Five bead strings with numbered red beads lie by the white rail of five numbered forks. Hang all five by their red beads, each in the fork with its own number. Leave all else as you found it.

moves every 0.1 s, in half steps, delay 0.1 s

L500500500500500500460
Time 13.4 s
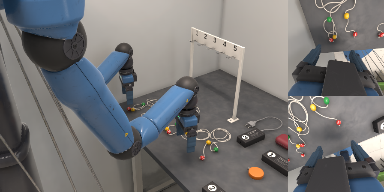C531 R532688472500600500526500403094e482635410 L475688556500600500526500403094e433643489

L503500497500498500460
L506500495500496500460
L519502483500488500500
L539506468500478500460
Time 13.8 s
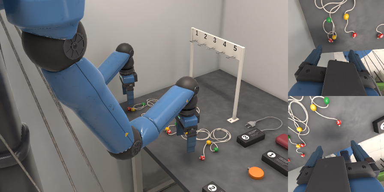C531 R532688472500600500526500403094e482635410 L476688555500600500529500404080e433643489

L555510456500470500461
L564512448500464500500
L555512454499468499500
L539512468499476499500
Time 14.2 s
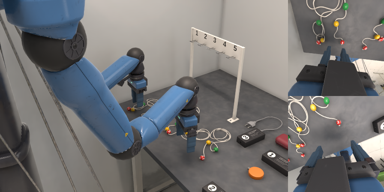C531 R532688472500600500526500403094e482635410 L488691545499600500550501414034e434643488

L521510484
L506504495500496500500
L501502499
L500500500
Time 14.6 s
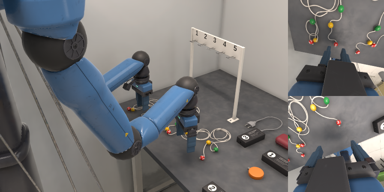C531 R532688472500600500526500403094e482635410 L492692542499600500557501418034e434643488

hold
hold
L500500500
L500506500
L500516500
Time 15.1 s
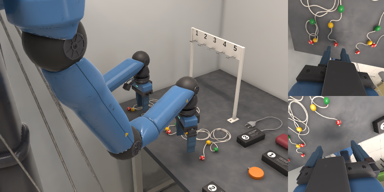C531 R532688472500600500526500403094e482635410 L492692542499600500557500418034e434643488

L499534501
L499552501
L499556499
L499550499
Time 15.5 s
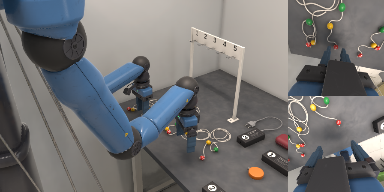C531 R532688472500600500526500403094e482635410 L492700542499600500557500418034e434643488

L500532500
L500514500
L500504500
hold
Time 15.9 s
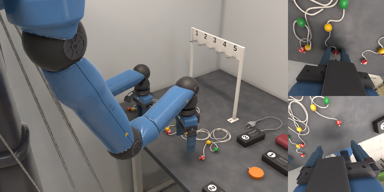C531 R532688472500600500526500403094e482635410 L492708542499600500557500418034e434643488

hold
L500500500500500497475
hold
L500500500500500500500
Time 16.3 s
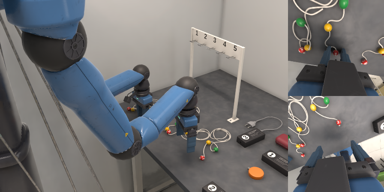C531 R532688472500600500526500403094e482635410 L492708542501600500557500418034e434643488

hold
hold
hold
hold
L500496500
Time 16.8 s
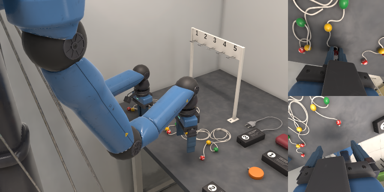C531 R532688472500600500526500403094e482635410 L492708542500600500557500418017e434643488

L500490500
L500476500
L500460500
L505438506501500499500
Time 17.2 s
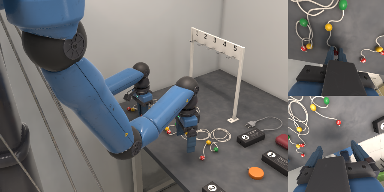C531 R532688472500600500526500403094e482635410 L492704542500600500557500418017e434643488

L515418514503500495500
L530406524506502489500
L541400533509502486500
L550396541511502485500
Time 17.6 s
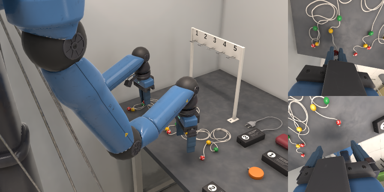C531 R532688472500600500526500403094e482635410 L497685546507600504557500418017e436642489

L554394546511502482500
L555394547511500479500
L557394546514500480500
L561396550515502478500
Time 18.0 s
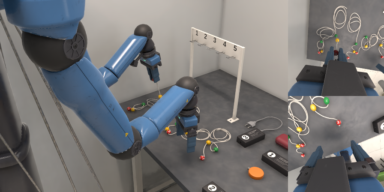C531 R532688472500600500526500403094e482635410 L509662557520597513556499417017e444641498

L565402552514504477500
L570408558516502475500
L574412562519502473500
L577418562519502473500
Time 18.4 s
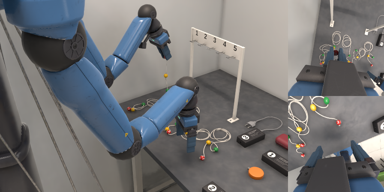C531 R532688472500600500526500403094e482635410 L524640569537590524555500416017e455636509

L574426560517502474500
L565442552513502478500
L553460541509502484500
L538480528
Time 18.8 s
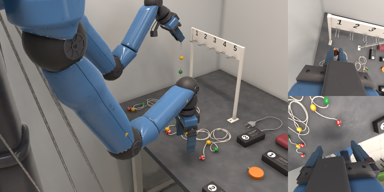C531 R532688472500600500526500403094e482635410 L539626581552579532553500415017e464630518

L522492515503500497500
L511498506
L504500502
hold
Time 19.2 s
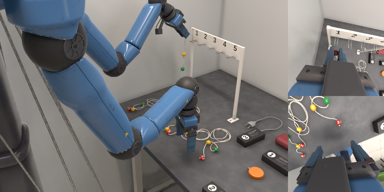C531 R532688472500600500526500403094e482635410 L544624585554577534553500415017e467628520

hold
hold
hold
L501502501
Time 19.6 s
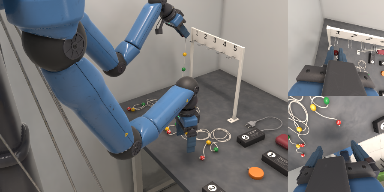C531 R532688472500600500526500403094e482635410 L544624585554577534553500415017e467628520

L507506505
L516510509
L525512513
L530512516
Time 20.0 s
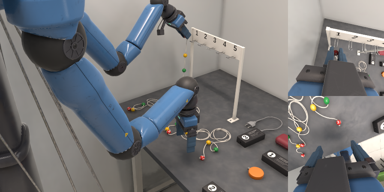C531 R532688472500600500526500403094e482635410 L546626586554577534553500415017e468627521

L532510517
L529512517
L523514517
L514516509
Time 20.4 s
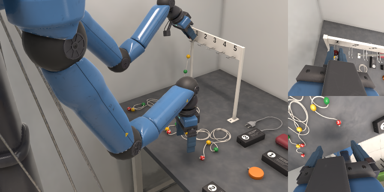C531 R532688472500600500526500403094e482635410 L553629590554577534553500415017e471624523

L507516505
L503512503
L500506500
hold
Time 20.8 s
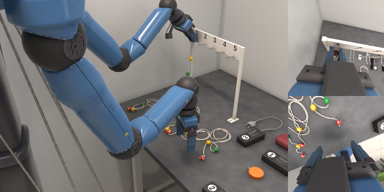C531 R532688472500600500526500403094e482635410 L555632592554577534553500415017e471624523

hold
hold
hold
L500500500500500500517
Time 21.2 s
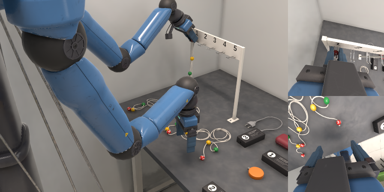C531 R532688472500600500526500403094e482635410 L555632592554577534553500415017e471624523

hold
hold
hold
hold
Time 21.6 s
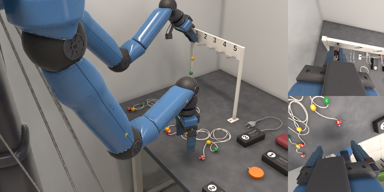C531 R532688472500600500526500403094e482635410 L555632592554577534553500415020e471624523

hold
hold
hold
hold
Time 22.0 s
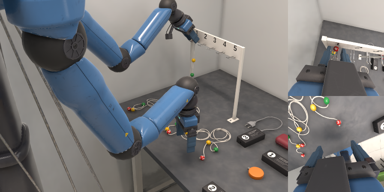C531 R532688472500600500526500403094e482635410 L555632592554577534553500415034e471624523

hold
hold
hold
L497498497
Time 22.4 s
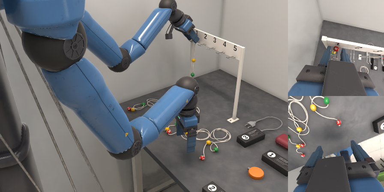C531 R532688472500600500526500403094e482635410 L555632592554577534553500415034e471624523

L492494494
L475488484
L459484475
L447486464499502501500
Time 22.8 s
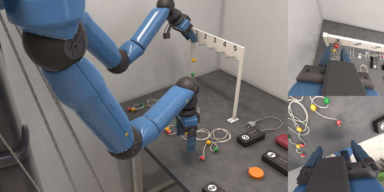C531 R532688472500600500526500403094e482635410 L551631589554577534553500415034e470625522

L440494451498504504500
L443520439497508511500
L447548429495510518500
L452568422493514522500
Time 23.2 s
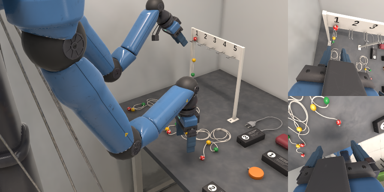C531 R532688472500600500526500403094e482635410 L538632577551580530549501413034e463631516

L454580418492516524500
L454584415492516524500
L453582414493516525500
L452580417491516526500
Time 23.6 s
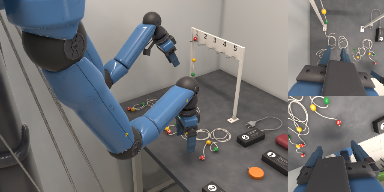C531 R532688472500600500526500403094e482635410 L528650559539590520538504408034e454638505

L452580417490516525500
L451580418492516524500
L451580418492518524500
L452580417492516524500
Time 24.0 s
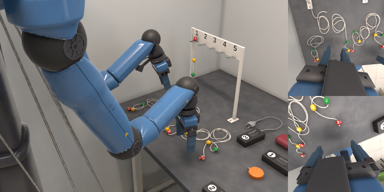C531 R532688472500600500526500403094e482635410 L518668541524597510526504403034e444641494

L454578418492516524500
L455574422492516524500
L457570431493514522500
L468554449495510515500
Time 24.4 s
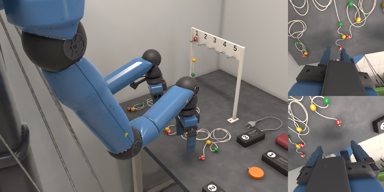C531 R532688472500600500526500403094e482635410 L508685523507600503513502401034e435643487

L481536466495506510500
L490520482
L497508494
L500502500
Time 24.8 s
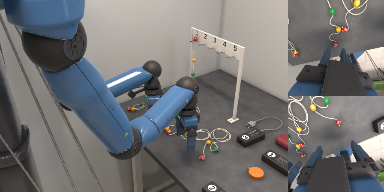C531 R532688472500600500526500403094e482635410 L504692516500600500509500400034e431643485

hold
hold
hold
hold
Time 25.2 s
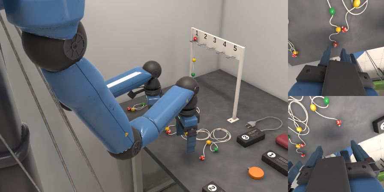C531 R532688472500600500526500403094e482635410 L504692516500600500509500400034e431643485

hold
hold
L500506500
L500516500
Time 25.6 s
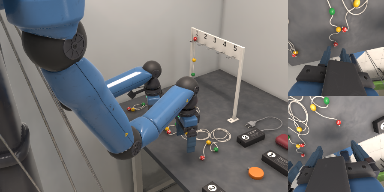C531 R532688472500600500526500403094e482635410 L504693517500600500509500400034e431643485

L499534501
L498552504
L500556503500502500500
L500550500
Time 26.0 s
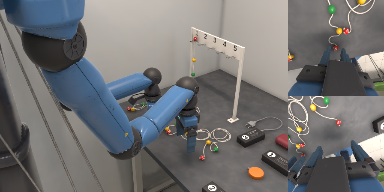C531 R532688472500600500526500403094e482635410 L504702517500600500509500400034e431643485

L500532500
L500514500
L500504500
hold
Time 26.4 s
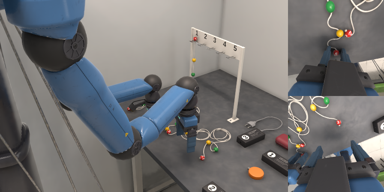C531 R532688472500600500526500403094e482635410 L504708517500600500508500400034e431643485

hold
hold
hold
L499500499500500500475
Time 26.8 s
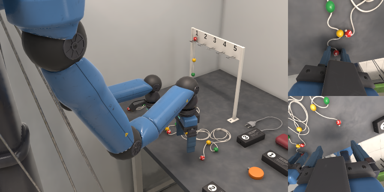C531 R532688472500600500526500403094e482635410 L504708517500600500508500400034e431643485

hold
hold
hold
hold
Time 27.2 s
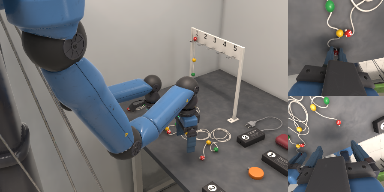C531 R532688472500600500526500403094e482635410 L504708517500600500508500400017e431643485

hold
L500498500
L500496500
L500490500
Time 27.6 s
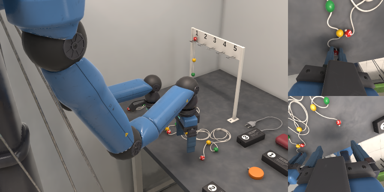C531 R532688472500600500526500403094e482635410 L504708517500600500508500400017e431643485

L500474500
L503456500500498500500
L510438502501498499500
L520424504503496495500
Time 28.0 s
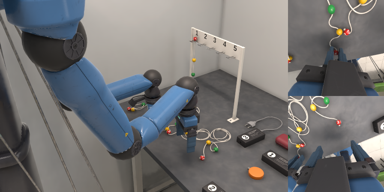C531 R532688472500600500526500403094e482635410 L504700517501600500509500400018e431643485

L536414508503492489500
L552410510504490486500
L564406512504488483500
L570404513505488482500
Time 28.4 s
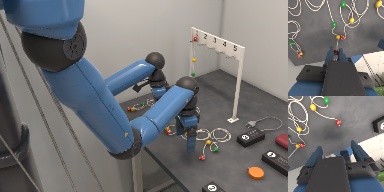C531 R532688472500600500526500403094e482635410 L513681519510599504516502401017e435643487

L573404513507488481500
L573404513505486479500
L573406515507486478500
L576408516507486478500
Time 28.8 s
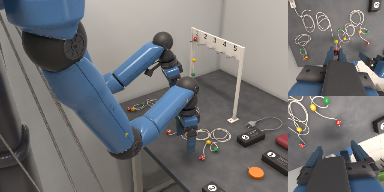C531 R532688472500600500526500403094e482635410 L530660522524597510526504403017e448641491

L583414517508484476500
L588420518509484474500
L594424518509482474500
L598426520510482472500
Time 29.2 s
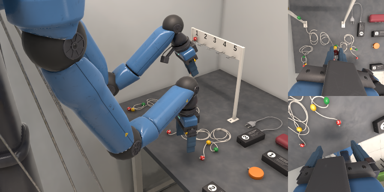C531 R532688472500600500526500403094e482635410 L548641526539590520538504408017e462637495

L595432520510482472500
L585440520507484475500
L571456520505490482500
L554472519505494488500
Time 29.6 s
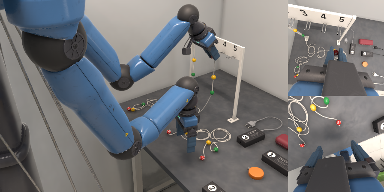C531 R532688472500600500526500403094e482635410 L569627531552580531550501414017e476630497

L535486515503496492500
L519496510
L508500506
hold
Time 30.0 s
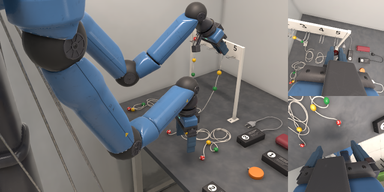C531 R532688472500600500526500403094e482635410 L576624534555576534552500415017e481627498

L500500500
hold
hold
hold
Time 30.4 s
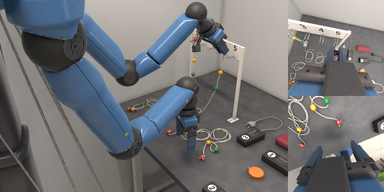C531 R532688472500600500526500403094e482635410 L576624534555576534552500415017e481627498

hold
L501502501
L504504504
L514508509
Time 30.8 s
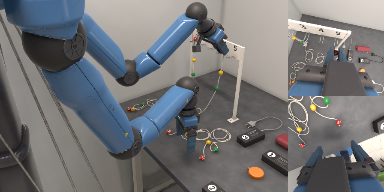C531 R532688472500600500526500403094e482635410 L576625534555577534552500415017e481627498

L523512514
L529512517
L530510519
L527512516
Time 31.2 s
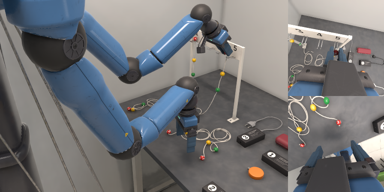C531 R532688472500600500526500403094e482635410 L582627538555577534552500415017e483625499

L522514513
L515516508
L507516505
L501512501
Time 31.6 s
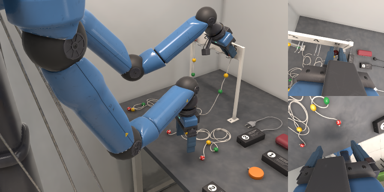C531 R532688472500600500526500403094e482635410 L586631540555577534552500415017e486623501

L500506500
L500502500
hold
hold
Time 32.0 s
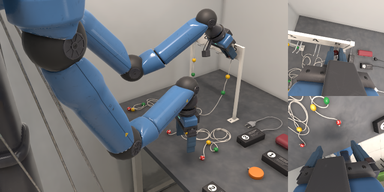C531 R532688472500600500526500403094e482635410 L586632540555576534552500415017e485623501

hold
hold
L499500499500500500517
hold
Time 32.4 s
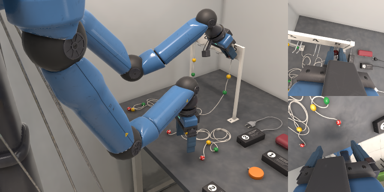C531 R532688472500600500526500403094e482635410 L586632540555577534552500415017e485623501

hold
hold
L500498500
hold
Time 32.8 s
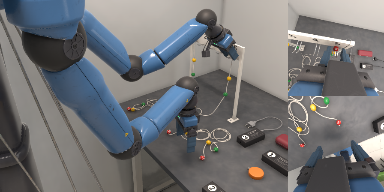C531 R532688472500600500526500403094e482635410 L586632540555577534552500415034e485623501

hold
hold
hold
hold
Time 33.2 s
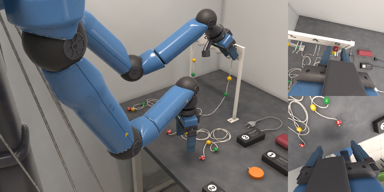C531 R532688472500600500526500403094e482635410 L586632540555577534552500415034e485623501

L496498498
L490496495
L477490486
L460482476
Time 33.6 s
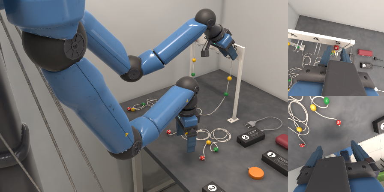C531 R532688472500600500526500403094e482635410 L585632540555577534552500415034e485624500

L443482473500502503500
L432490475501506504500
L423512491500514508500
L414536509499522514500
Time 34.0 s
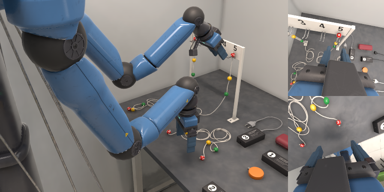C531 R532688472500600500526500403094e482635410 L572629534554577532549502413034e478629498

L408552523500526518500
L405562529500530521500
L403566530500532521500
L403564530500532521500
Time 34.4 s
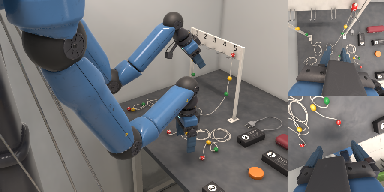C531 R532688472500600500526500403094e482635410 L551641539549585521529507405034e464635499

L403564530502530523500
L403564530502530523500
L403564530500532521500
L402562531500532521500
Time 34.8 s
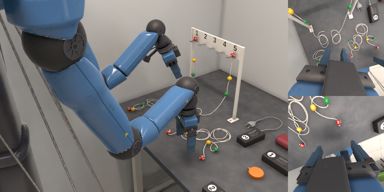C531 R532688472500600500526500403094e482635410 L530655545538592511504510401034e451639499

L400562533502530523500
L402562531502530523500
L402562531502530523500
L403562533503532521500
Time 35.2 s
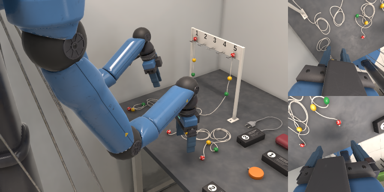C531 R532688472500600500526500403094e482635410 L508669552525597504478509403034e443641496

L403562533502532520500
L403562533502530523500
L408560532503528521500
L415556531503528519500
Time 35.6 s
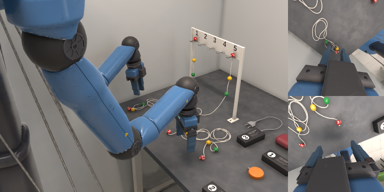C531 R532688472500600500526500403094e482635410 L486683559510600500455504411034e438642494

L436544522502520514500
L461530513501512510500
L481516509
L493506504503502503500
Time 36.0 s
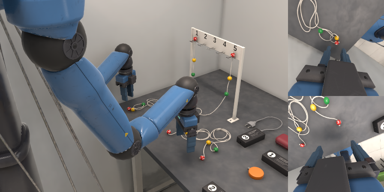C531 R532688472500600500526500403094e482635410 L474692563501600499443500418034e436642493

hold
L501500499500500500500
hold
hold
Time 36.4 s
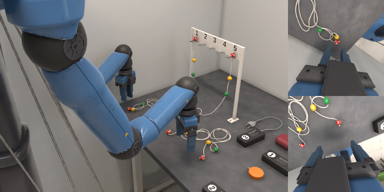C531 R532688472500600500526500403094e482635410 L473693563500600500443500418034e436642493

hold
hold
L500498500
hold
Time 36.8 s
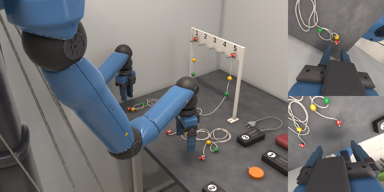C531 R532688472500600500526500403094e482635410 L473693563500600500443500418034e436642493

L500502500
L500508500
L501524499
L501546499
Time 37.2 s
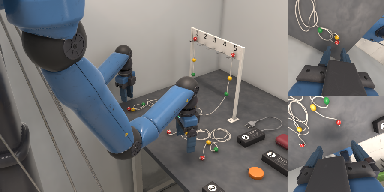C531 R532688472500600500526500403094e482635410 L474694563500600500443500418034e436642493

L501556499
L501554499
L500540500
L499522499
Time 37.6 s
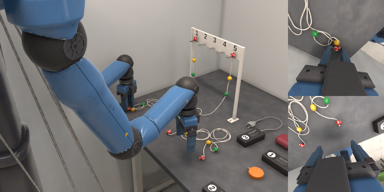C531 R532688472500600500526500403094e482635410 L474706563500600500443500418034e436642493

L499508499
L500502500
hold
hold
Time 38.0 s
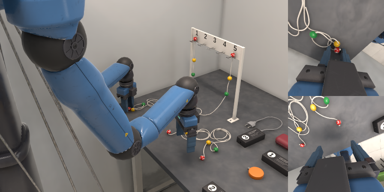C531 R532688472500600500526500403094e482635410 L474708563500600500443500418034e436642493

hold
hold
L500500500500500500475
hold
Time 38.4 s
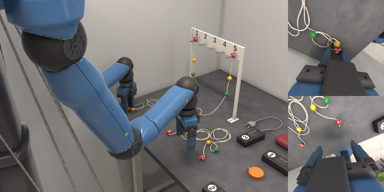C531 R532688472500600500526500403094e482635410 L474708563500600500443500418034e436642493

hold
hold
hold
hold
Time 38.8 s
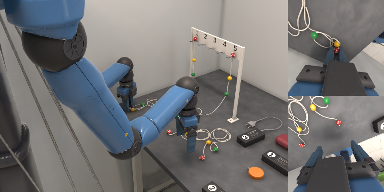C531 R532688472500600500526500403094e482635410 L474708563500600500443500418017e436642493

hold
L499498499
L499490499
L500474500
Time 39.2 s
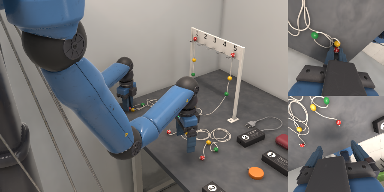C531 R532688472500600500526500403094e482635410 L474707563500600500443500418017e436642493

L504458499
L513438496500496497500
L526424493500490494500
L546418488499484490500
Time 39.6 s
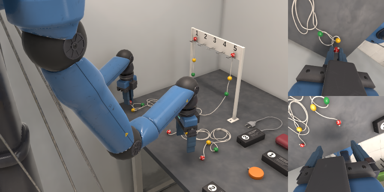C531 R532688472500600500526500403094e482635410 L476696563502600501445502417017e435642493

L563416484498478486500
L575416482497472481500
L582414481498470480500
L586414479498470480500
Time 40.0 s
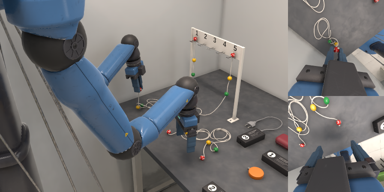C531 R532688472500600500526500403094e482635410 L490677559513599502461507408017e438642495

L588414478497470479500
L586414479498470477500
L586416479498468477500
L590420478498468477500
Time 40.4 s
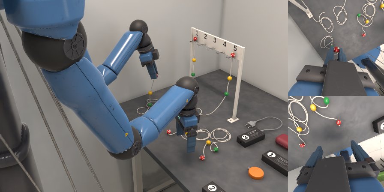C531 R532688472500600500526500403094e482635410 L509658555528596506485510402017e444641499

L595426477498466477500
L600432477499464474500
L603438478499462474500
L605440476500462473500
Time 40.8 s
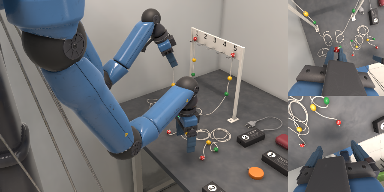C531 R532688472500600500526500403094e482635410 L531642550542590515514510401017e454638503

L605442476500462473500
L600446480499464474500
L593452484498468477500
L576464492500476482500
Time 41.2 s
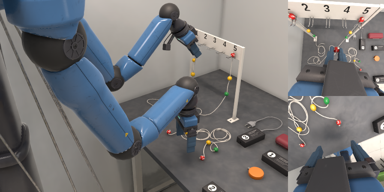C531 R532688472500600500526500403094e482635410 L554630545552581528543504410017e466634503

L557476500499484487500
L538488506500492494500
L521498508500496497500
L508500506
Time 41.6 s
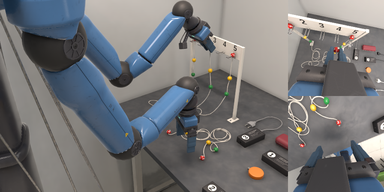C531 R532688472500600500526500403094e482635410 L566626545555577533552500415017e475630502

hold
hold
L500500500
hold
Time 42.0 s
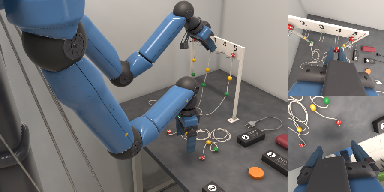C531 R532688472500600500526500403094e482635410 L566626546555577534553500415017e475629503

hold
hold
L501500501
L507504502
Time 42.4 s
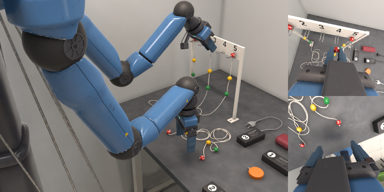C531 R532688472500600500526500403094e482635410 L566626546555577534553500415017e475629503

L515508505
L525512510
L530512516
L532510517
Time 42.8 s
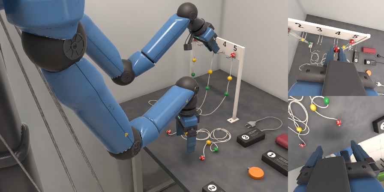C531 R532688472500600500526500403094e482635410 L571628548555577534553500415017e477628503

L526512517
L519512518
L511516512
L507520507
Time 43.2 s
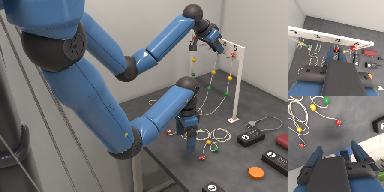C531 R532688472500600500526500403094e482635410 L576631552555577534553500415017e480626505

L503514503
L501506501
hold
L499500499
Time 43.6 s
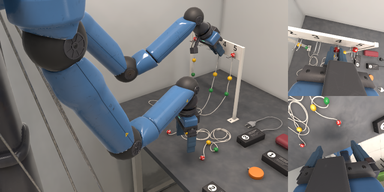C531 R532688472500600500526500403094e482635410 L577634553555577534553500415017e479626505

hold
hold
hold
hold
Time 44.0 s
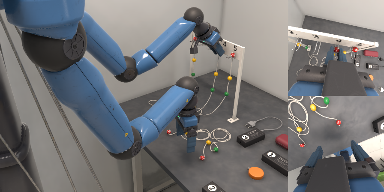C531 R532688472500600500526500403094e482635410 L577634552555577534553500415017e479626505

L500500500500500500517
hold
hold
hold
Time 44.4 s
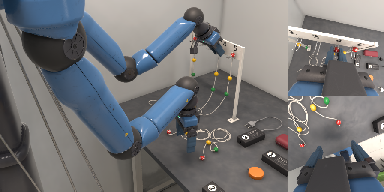C531 R532688472500600500526500403094e482635410 L577634552555577534553500415017e479626505

hold
hold
hold
hold
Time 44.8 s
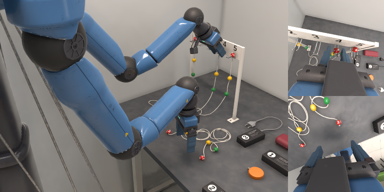C531 R532688472500600500526500403094e482635410 L577634552555577534553500415034e479626505

hold
hold
hold
hold
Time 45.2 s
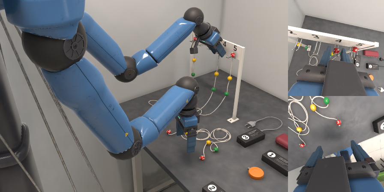C531 R532688472500600500526500403094e482635410 L577634552555577534553500415034e479626505

L496498498
L490496495
L477490486
L462484475
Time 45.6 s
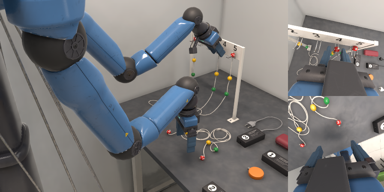C531 R532688472500600500526500403094e482635410 L575633552555577534553500415034e479627505

L449484467500500503500
L440494463497498505500
L436522461492496509500
L436552458488494516500
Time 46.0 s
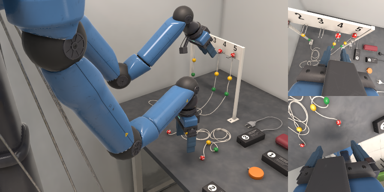C531 R532688472500600500526500403094e482635410 L563631544553578533553499415034e473631502

L436576458485492522500
L436590455483490523500
L436594455482490524500
L436592455482490524500
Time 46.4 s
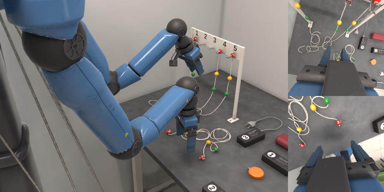C531 R532688472500600500526500403094e482635410 L549649534538589526559498419034e463636497

L436592455480490523500
L435592454480492523500
L436590455482492524500
L436590455482490524500
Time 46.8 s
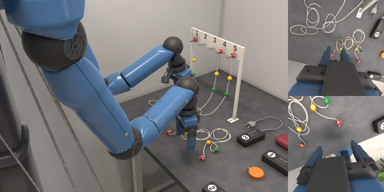C531 R532688472500600500526500403094e482635410 L535669524520597514565498424034e453640493

L440586457483490523500
L446580460483492520500
L458562471488494513500
L474540483492496509500
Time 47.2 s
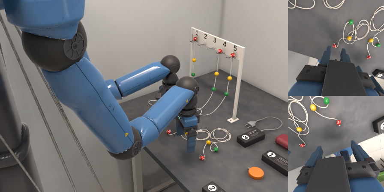C531 R532688472500600500526500403094e482635410 L523688515503600502570500428034e446641490

L488520492
L497508497
hold
hold
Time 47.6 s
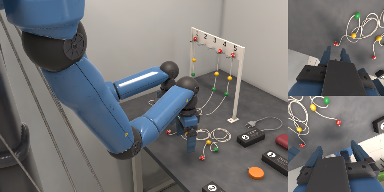C531 R532688472500600500526500403094e482635410 L520692513500600500571500429034e444642489

hold
hold
hold
hold
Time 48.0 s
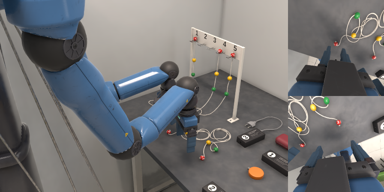C531 R532688472500600500526500403094e482635410 L520692513500600500571500429034e444642489

hold
hold
hold
hold
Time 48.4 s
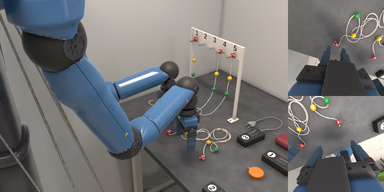C531 R532688472500600500526500403094e482635410 L520692513500600500571500429034e444642489

hold
hold
hold
hold
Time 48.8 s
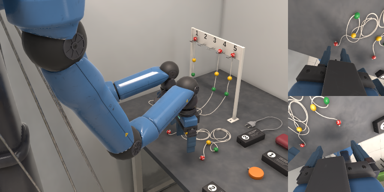C531 R532688472500600500526500403094e482635410 L520692513500600500571500429034e444642489

hold
hold
hold
hold
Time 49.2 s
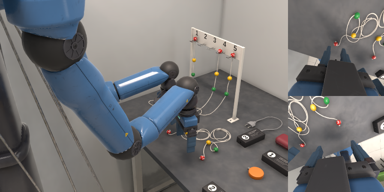C531 R532688472500600500526500403094e482635410 L520692513500600500571500429034e444642489

hold
hold
hold
hold
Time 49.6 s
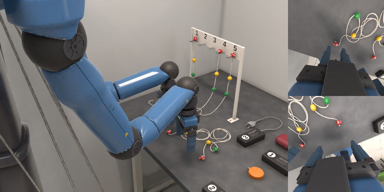C531 R532688472500600500526500403094e482635410 L520692513500600500571500429034e444642489

hold
hold
hold
hold
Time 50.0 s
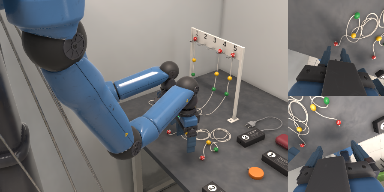C531 R532688472500600500526500403094e482635410 L520692513500600500571500429034e444642489

hold
hold
hold
hold
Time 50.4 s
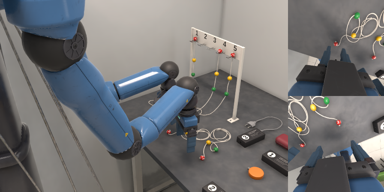C531 R532688472500600500526500403094e482635410 L520692513500600500571500429034e444642489

hold
hold
hold
hold
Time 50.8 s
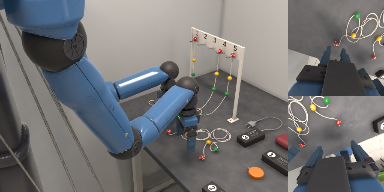C531 R532688472500600500526500403094e482635410 L520692513500600500571500429034e444642489

hold
hold
hold
L500504500
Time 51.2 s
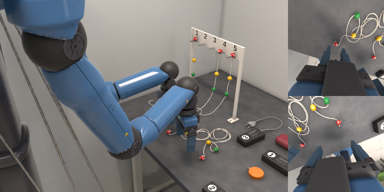C531 R532688472500600500526500403094e482635410 L520692513500600500571500429034e444642489

L500514500
L501536501
L500554503
L500556503
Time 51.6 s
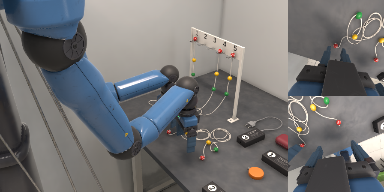C531 R532688472500600500526500403094e482635410 L520698513500600500571500429034e444642489

L500548500
L500532500
L500516500
hold
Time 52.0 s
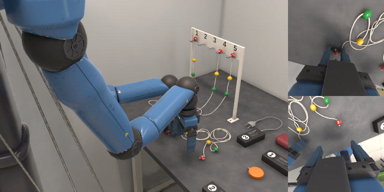C531 R532688472500600500526500403094e482635410 L520707514500600500571500429034e445642489

hold
hold
hold
hold
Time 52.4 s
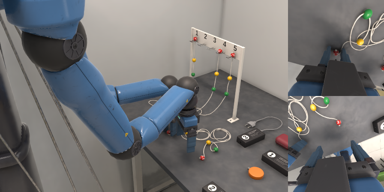C531 R532688472500600500526500403094e482635410 L520707514500600500571500429034e445642489

L500500500500500500475
hold
hold
hold
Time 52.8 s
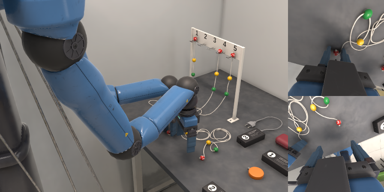C531 R532688472500600500526500403094e482635410 L520708514500600500571500429034e445642489

hold
hold
hold
L499498499
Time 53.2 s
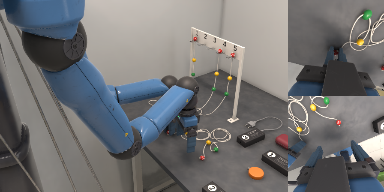C531 R532688472500600500526500403094e482635410 L520708514500600500571500429017e445642489

L499494499
L500480500
L501464501
L504444507501500499500
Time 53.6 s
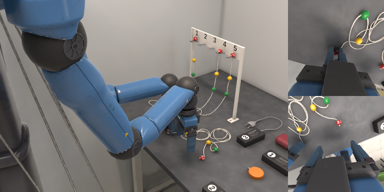C531 R532688472500600500526500403094e482635410 L520704514500600500571500429017e444642489

L506424516503502497500
L513410529506504492500
L521402545511506488500
L528396555512506487500
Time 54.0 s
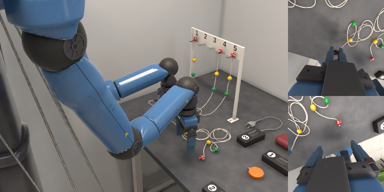C531 R532688472500600500526500403094e482635410 L523687519505600504569499428017e445641490

L530394561512506484500
L534394566515508481500
L533396567515508481500
L533398570515508481500
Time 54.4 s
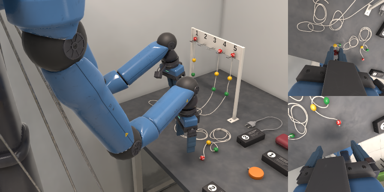C531 R532688472500600500526500403094e482635410 L530663533519597513565498424017e451640494

L537400574517508480500
L541406579518508478500
L545412586520510474500
L544418589520510474500
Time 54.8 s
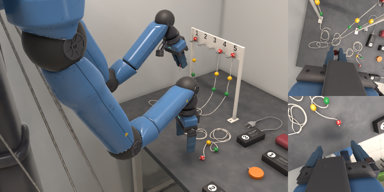C531 R532688472500600500526500403094e482635410 L538642550535590524559498419017e461636502

L545424586520510474500
L544438576518508478500
L539456562512504484500
L532474539508502491500
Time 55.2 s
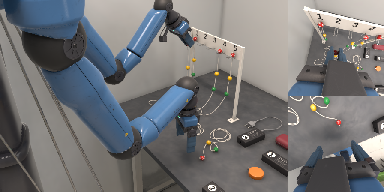C531 R532688472500600500526500403094e482635410 L548627568552579532553500415017e467631511

L521488521503502495500
L514496509
L507500505
L503500500
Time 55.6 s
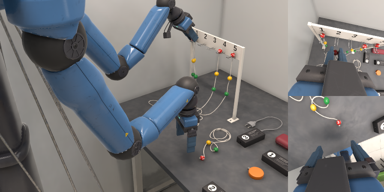C531 R532688472500600500526500403094e482635410 L552624573555577533552500415017e470629515

hold
hold
hold
hold
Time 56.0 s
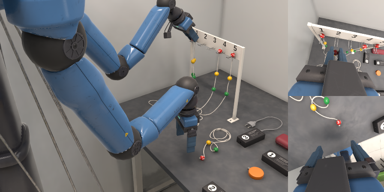C531 R532688472500600500526500403094e482635410 L552624573555577533552500415017e470629515

hold
L503502500
L507504502
L515506508
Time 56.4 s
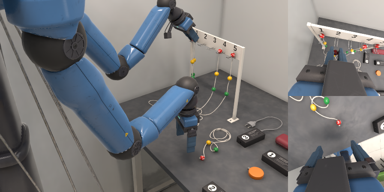C531 R532688472500600500526500403094e482635410 L553625573555577533552500415017e470629515

L525510513
L530510516
L532510517
L527512516
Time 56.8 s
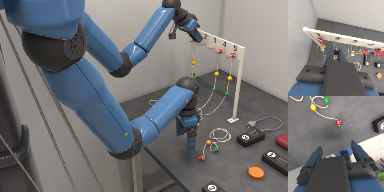C531 R532688472500600500526500403094e482635410 L558627576555577533552500415017e472627516

L520514514
L512516511
L505516506
L501512501
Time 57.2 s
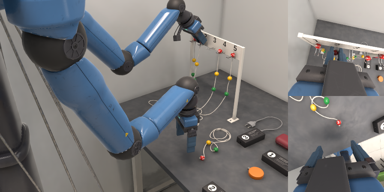C531 R532688472500600500526500403094e482635410 L562631579555577533552500415017e475625518

L500506500
hold
hold
hold
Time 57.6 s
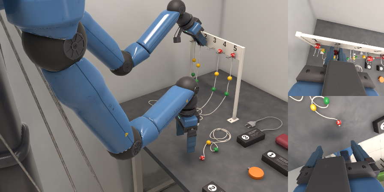C531 R532688472500600500526500403094e482635410 L563632579555577533552500415017e474625517

hold
L500500500500500500517
hold
hold
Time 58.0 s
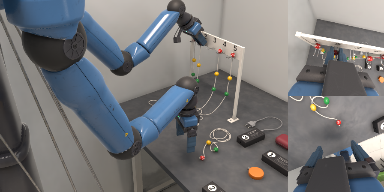C531 R532688472500600500526500403094e482635410 L563632579555577533552500415017e474625517

hold
hold
hold
hold
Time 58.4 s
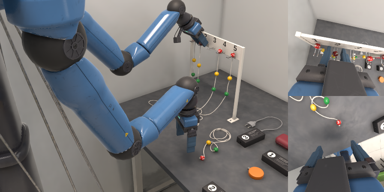C531 R532688472500600500526500403094e482635410 L563632579555577533552500415034e474625517

hold
hold
hold
R499498496 L497496497
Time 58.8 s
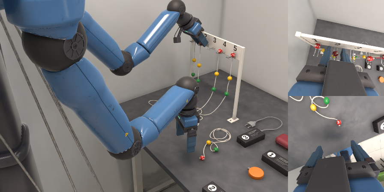C531 R532688472500600500526500403094e482635410 L563632579555577533552500415034e474625517

R496498487 L492494494
R491498463 L475488484
R485498438 L459482472
R481496415 L449484457500500503500
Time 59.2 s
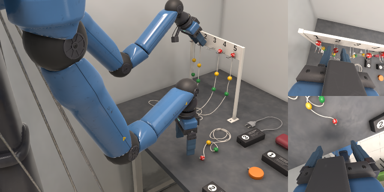C531 R531688467500600500526500403094e481636407 L559630577555577533552500415034e473626516

R479496401 L449494443498502504500
R478498397 L465518424495502510500
R478498397 L481544410492502515500
R479498395 L495562398490504519500
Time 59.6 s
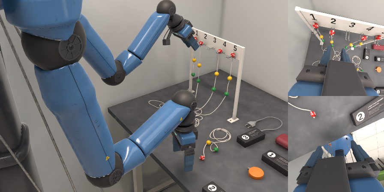C531 R527687445500600500526500403094e471641392 L550632562551580531551500414034e467632510

R480498400 L499570394490504519500
R481498413 L499572394490502519500
R483496430 L499570394489504521500
R490498456 L499570394489504521500
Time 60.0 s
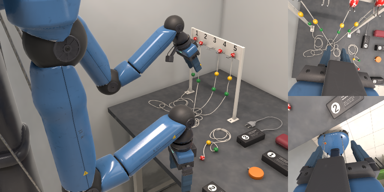C531 R522686424500600500526500403094e459643381 L550647539539589524549501413034e463636499

R495500480 L499570394489504518500
R499500493 L501570392489504518500
L499570394489504521500
L499570394489504521500
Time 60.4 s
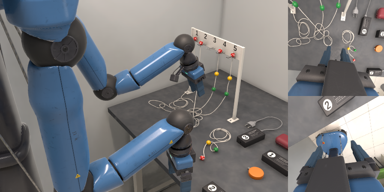C531 R521686420500600500526500403094e455642378 L550663515526595516547502412034e462637492

L499568394489504518500
L498566392489504518500
L498566392488504519500
L499566397489502518500
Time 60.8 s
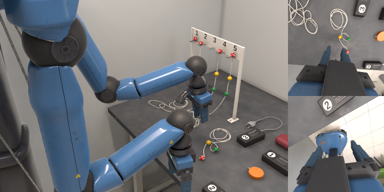C531 R521686420500600500526500403094e455642378 L550678491512599507544501410034e464637486

L501560408491502516500
L500548431492502512500
L500534455494502508500
L500518479
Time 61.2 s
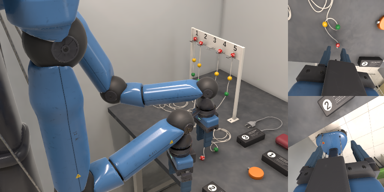C531 R522686420500600500526500403094e455642378 L550691473501600502543501410034e469634481

L500506494
hold
hold
hold
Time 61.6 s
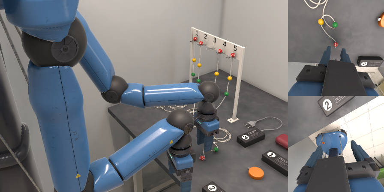C531 R521686420500600500526500403094e455642378 L550693471500600500542501409034e471634480

hold
R500500500
hold
hold
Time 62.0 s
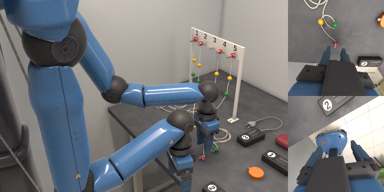C531 R522686420500600500526500403094e455642378 L550693471500600500542500409034e471634481

L499504501
L499514501
L497536500
L497552500
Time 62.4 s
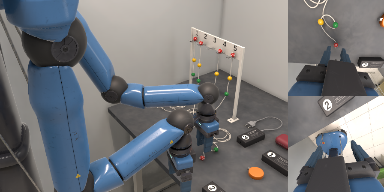C531 R521686420500600500526500403094e455642378 L550695471500600500542500409034e470634481

L496554501
L499548501
L500532500
L500514500
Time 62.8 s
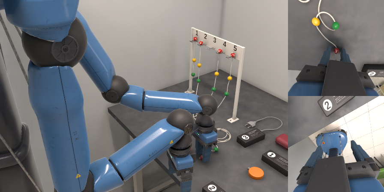C531 R522686420500600500526500403094e455642378 L549707472499600500542501409034e471633480

L500504500
hold
hold
hold
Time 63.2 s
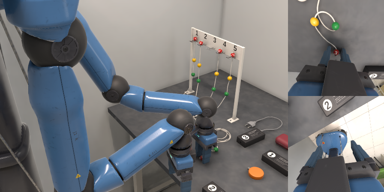C531 R521686420500600500526500403094e455642378 L549708471500600500542500409034e471633480

hold
L500500500500500500475
hold
hold
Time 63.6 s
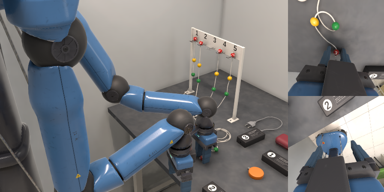C531 R522686420500600500526500403094e455642378 L549708472500600500542500409034e471633480

hold
hold
hold
hold
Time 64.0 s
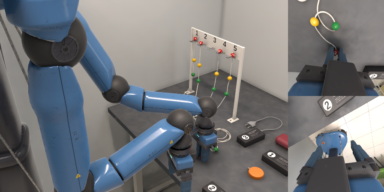C531 R521686420500600500526500403094e455642378 L549708472500600500542500409017e471633480

L500498500
L500494500
L500484500
L500468500
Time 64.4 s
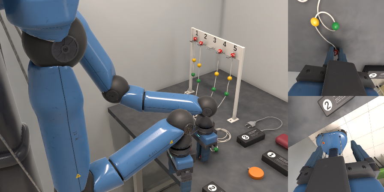C531 R522686420500600500526500403094e455642378 L549707472500600500542500409017e471633480

L500450506
L501434516500500497500
L501422531502500493500
L504416550506498489500
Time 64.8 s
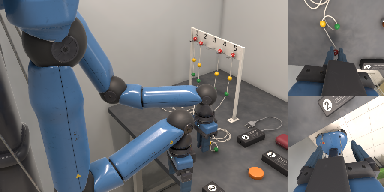C531 R522686420500600500526500403094e455642378 L549694474502600500542500409017e469634481

L506416567508496488500
L507414577509498486500
L508412581511498485500
L507414583509496484500
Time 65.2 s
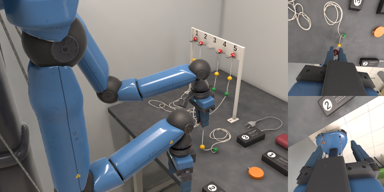C531 R521686420500600500526500403094e455642378 L551675489512599506544500410017e466636485

L507414583509496484500
L508412584511496482500
L508416587511496482500
L508422590511496482500
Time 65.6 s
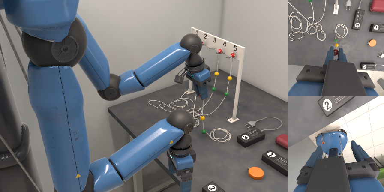C531 R521686420500600500526500403094e455642378 L552656507525596514546500411017e466636489

L509426594512496481500
L508432600511496479500
L508438602511496479500
L508440605513496478500
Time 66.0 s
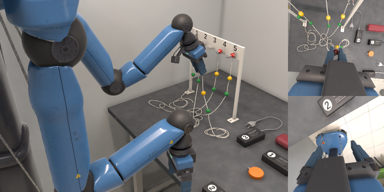C531 R522686420500600500526500403094e455642378 L553640529539590522549500413017e468634496

L508442602513496478500
L511444597511496479500
L515454583509496484500
L518470565508498488500
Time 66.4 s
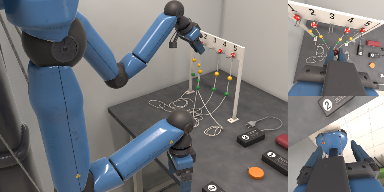C531 R521686420500600500526500403094e455642378 L556628551551580531552500414017e470632504

L517482543506498492500
L516492524
L512498511
hold
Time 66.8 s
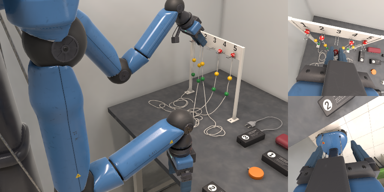C531 R522686420500600500526500403094e455642378 L559625559554577534552500415017e473629508

hold
L500500500
hold
hold
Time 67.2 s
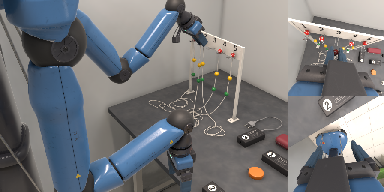C531 R521686420500600500526500403094e455642378 L560625560554577534553500415017e473629509

hold
L503500500
L505504503
L515508508
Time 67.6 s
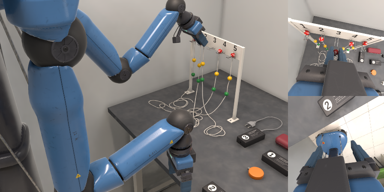C531 R521686420500600500526500403094e455642378 L560625560554577534553500415017e473629509

L523512514
L530512519
L530510519
L527510516
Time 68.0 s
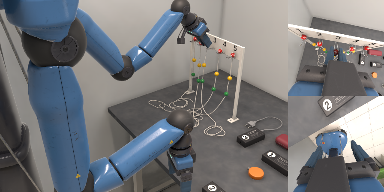C531 R521686420500600500526500403094e455642378 L566628563554577534553500415017e476627510

L522514513
L514516506
L508516503
L503512500
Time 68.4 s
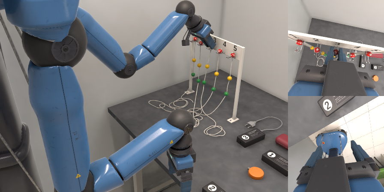C531 R522686420500600500526500403094e455642378 L570631566554577534553500415017e478625512

L500506500
hold
hold
hold
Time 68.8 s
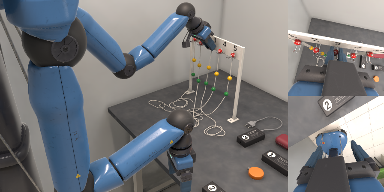C531 R521686420500600500526500403094e455642378 L570632566554577534553500415017e477626511

hold
L500500500500500500517
hold
hold
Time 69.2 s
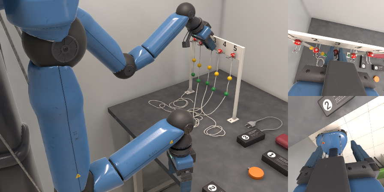C531 R521686420500600500526500403094e455642378 L570632566554577534553500415018e477626511

hold
hold
hold
L497498500
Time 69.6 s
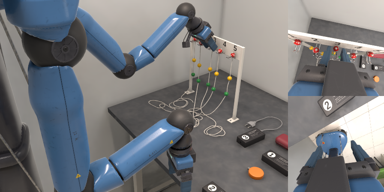C531 R522686420500600500526500403094e455642378 L570632566554577534553500415034e477626511

L495498497
L486494491
L470486481
L453480472
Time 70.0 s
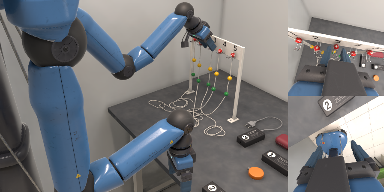C531 R522686420500600500526500403094e455642378 L568631564554577534553500415034e476626511

L438476464
L426480456
L416486451
L415492450
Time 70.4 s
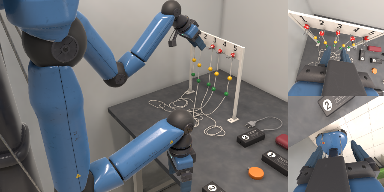C531 R522686420500600500526500403094e455642378 L554627556555577534552500415034e469632506

L425496455
L442500466
L467502481
L488502492
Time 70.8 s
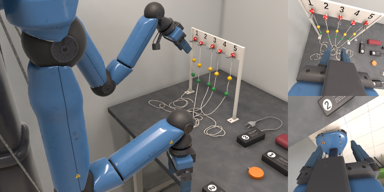C531 R521686420500600500526500403094e455642378 L539626547555576534552500415034e458637500

hold
hold
hold
hold
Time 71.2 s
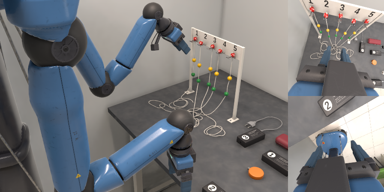C531 R522686420500600500526500403094e455642378 L538626546554577534553500415034e457638499

hold
hold
hold
hold
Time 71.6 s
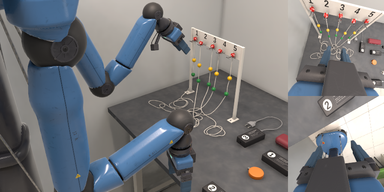C531 R521686420500600500526500403094e455642378 L538626546554577534553500415034e457638499

hold
hold
hold
hold
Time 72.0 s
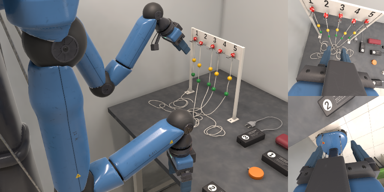C531 R521686420500600500526500403094e455642378 L538626546554577534553500415034e457638499

hold
hold
hold
hold
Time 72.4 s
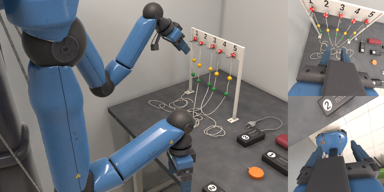C531 R521686420500600500526500403094e455642378 L538626546554577534553500415034e457638499

hold
hold
hold
hold
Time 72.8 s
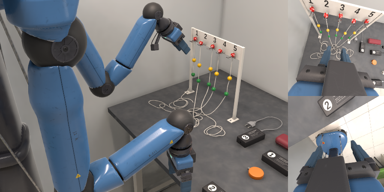C531 R521686420500600500526500403094e455642378 L538626546554577534553500415034e457638499

done
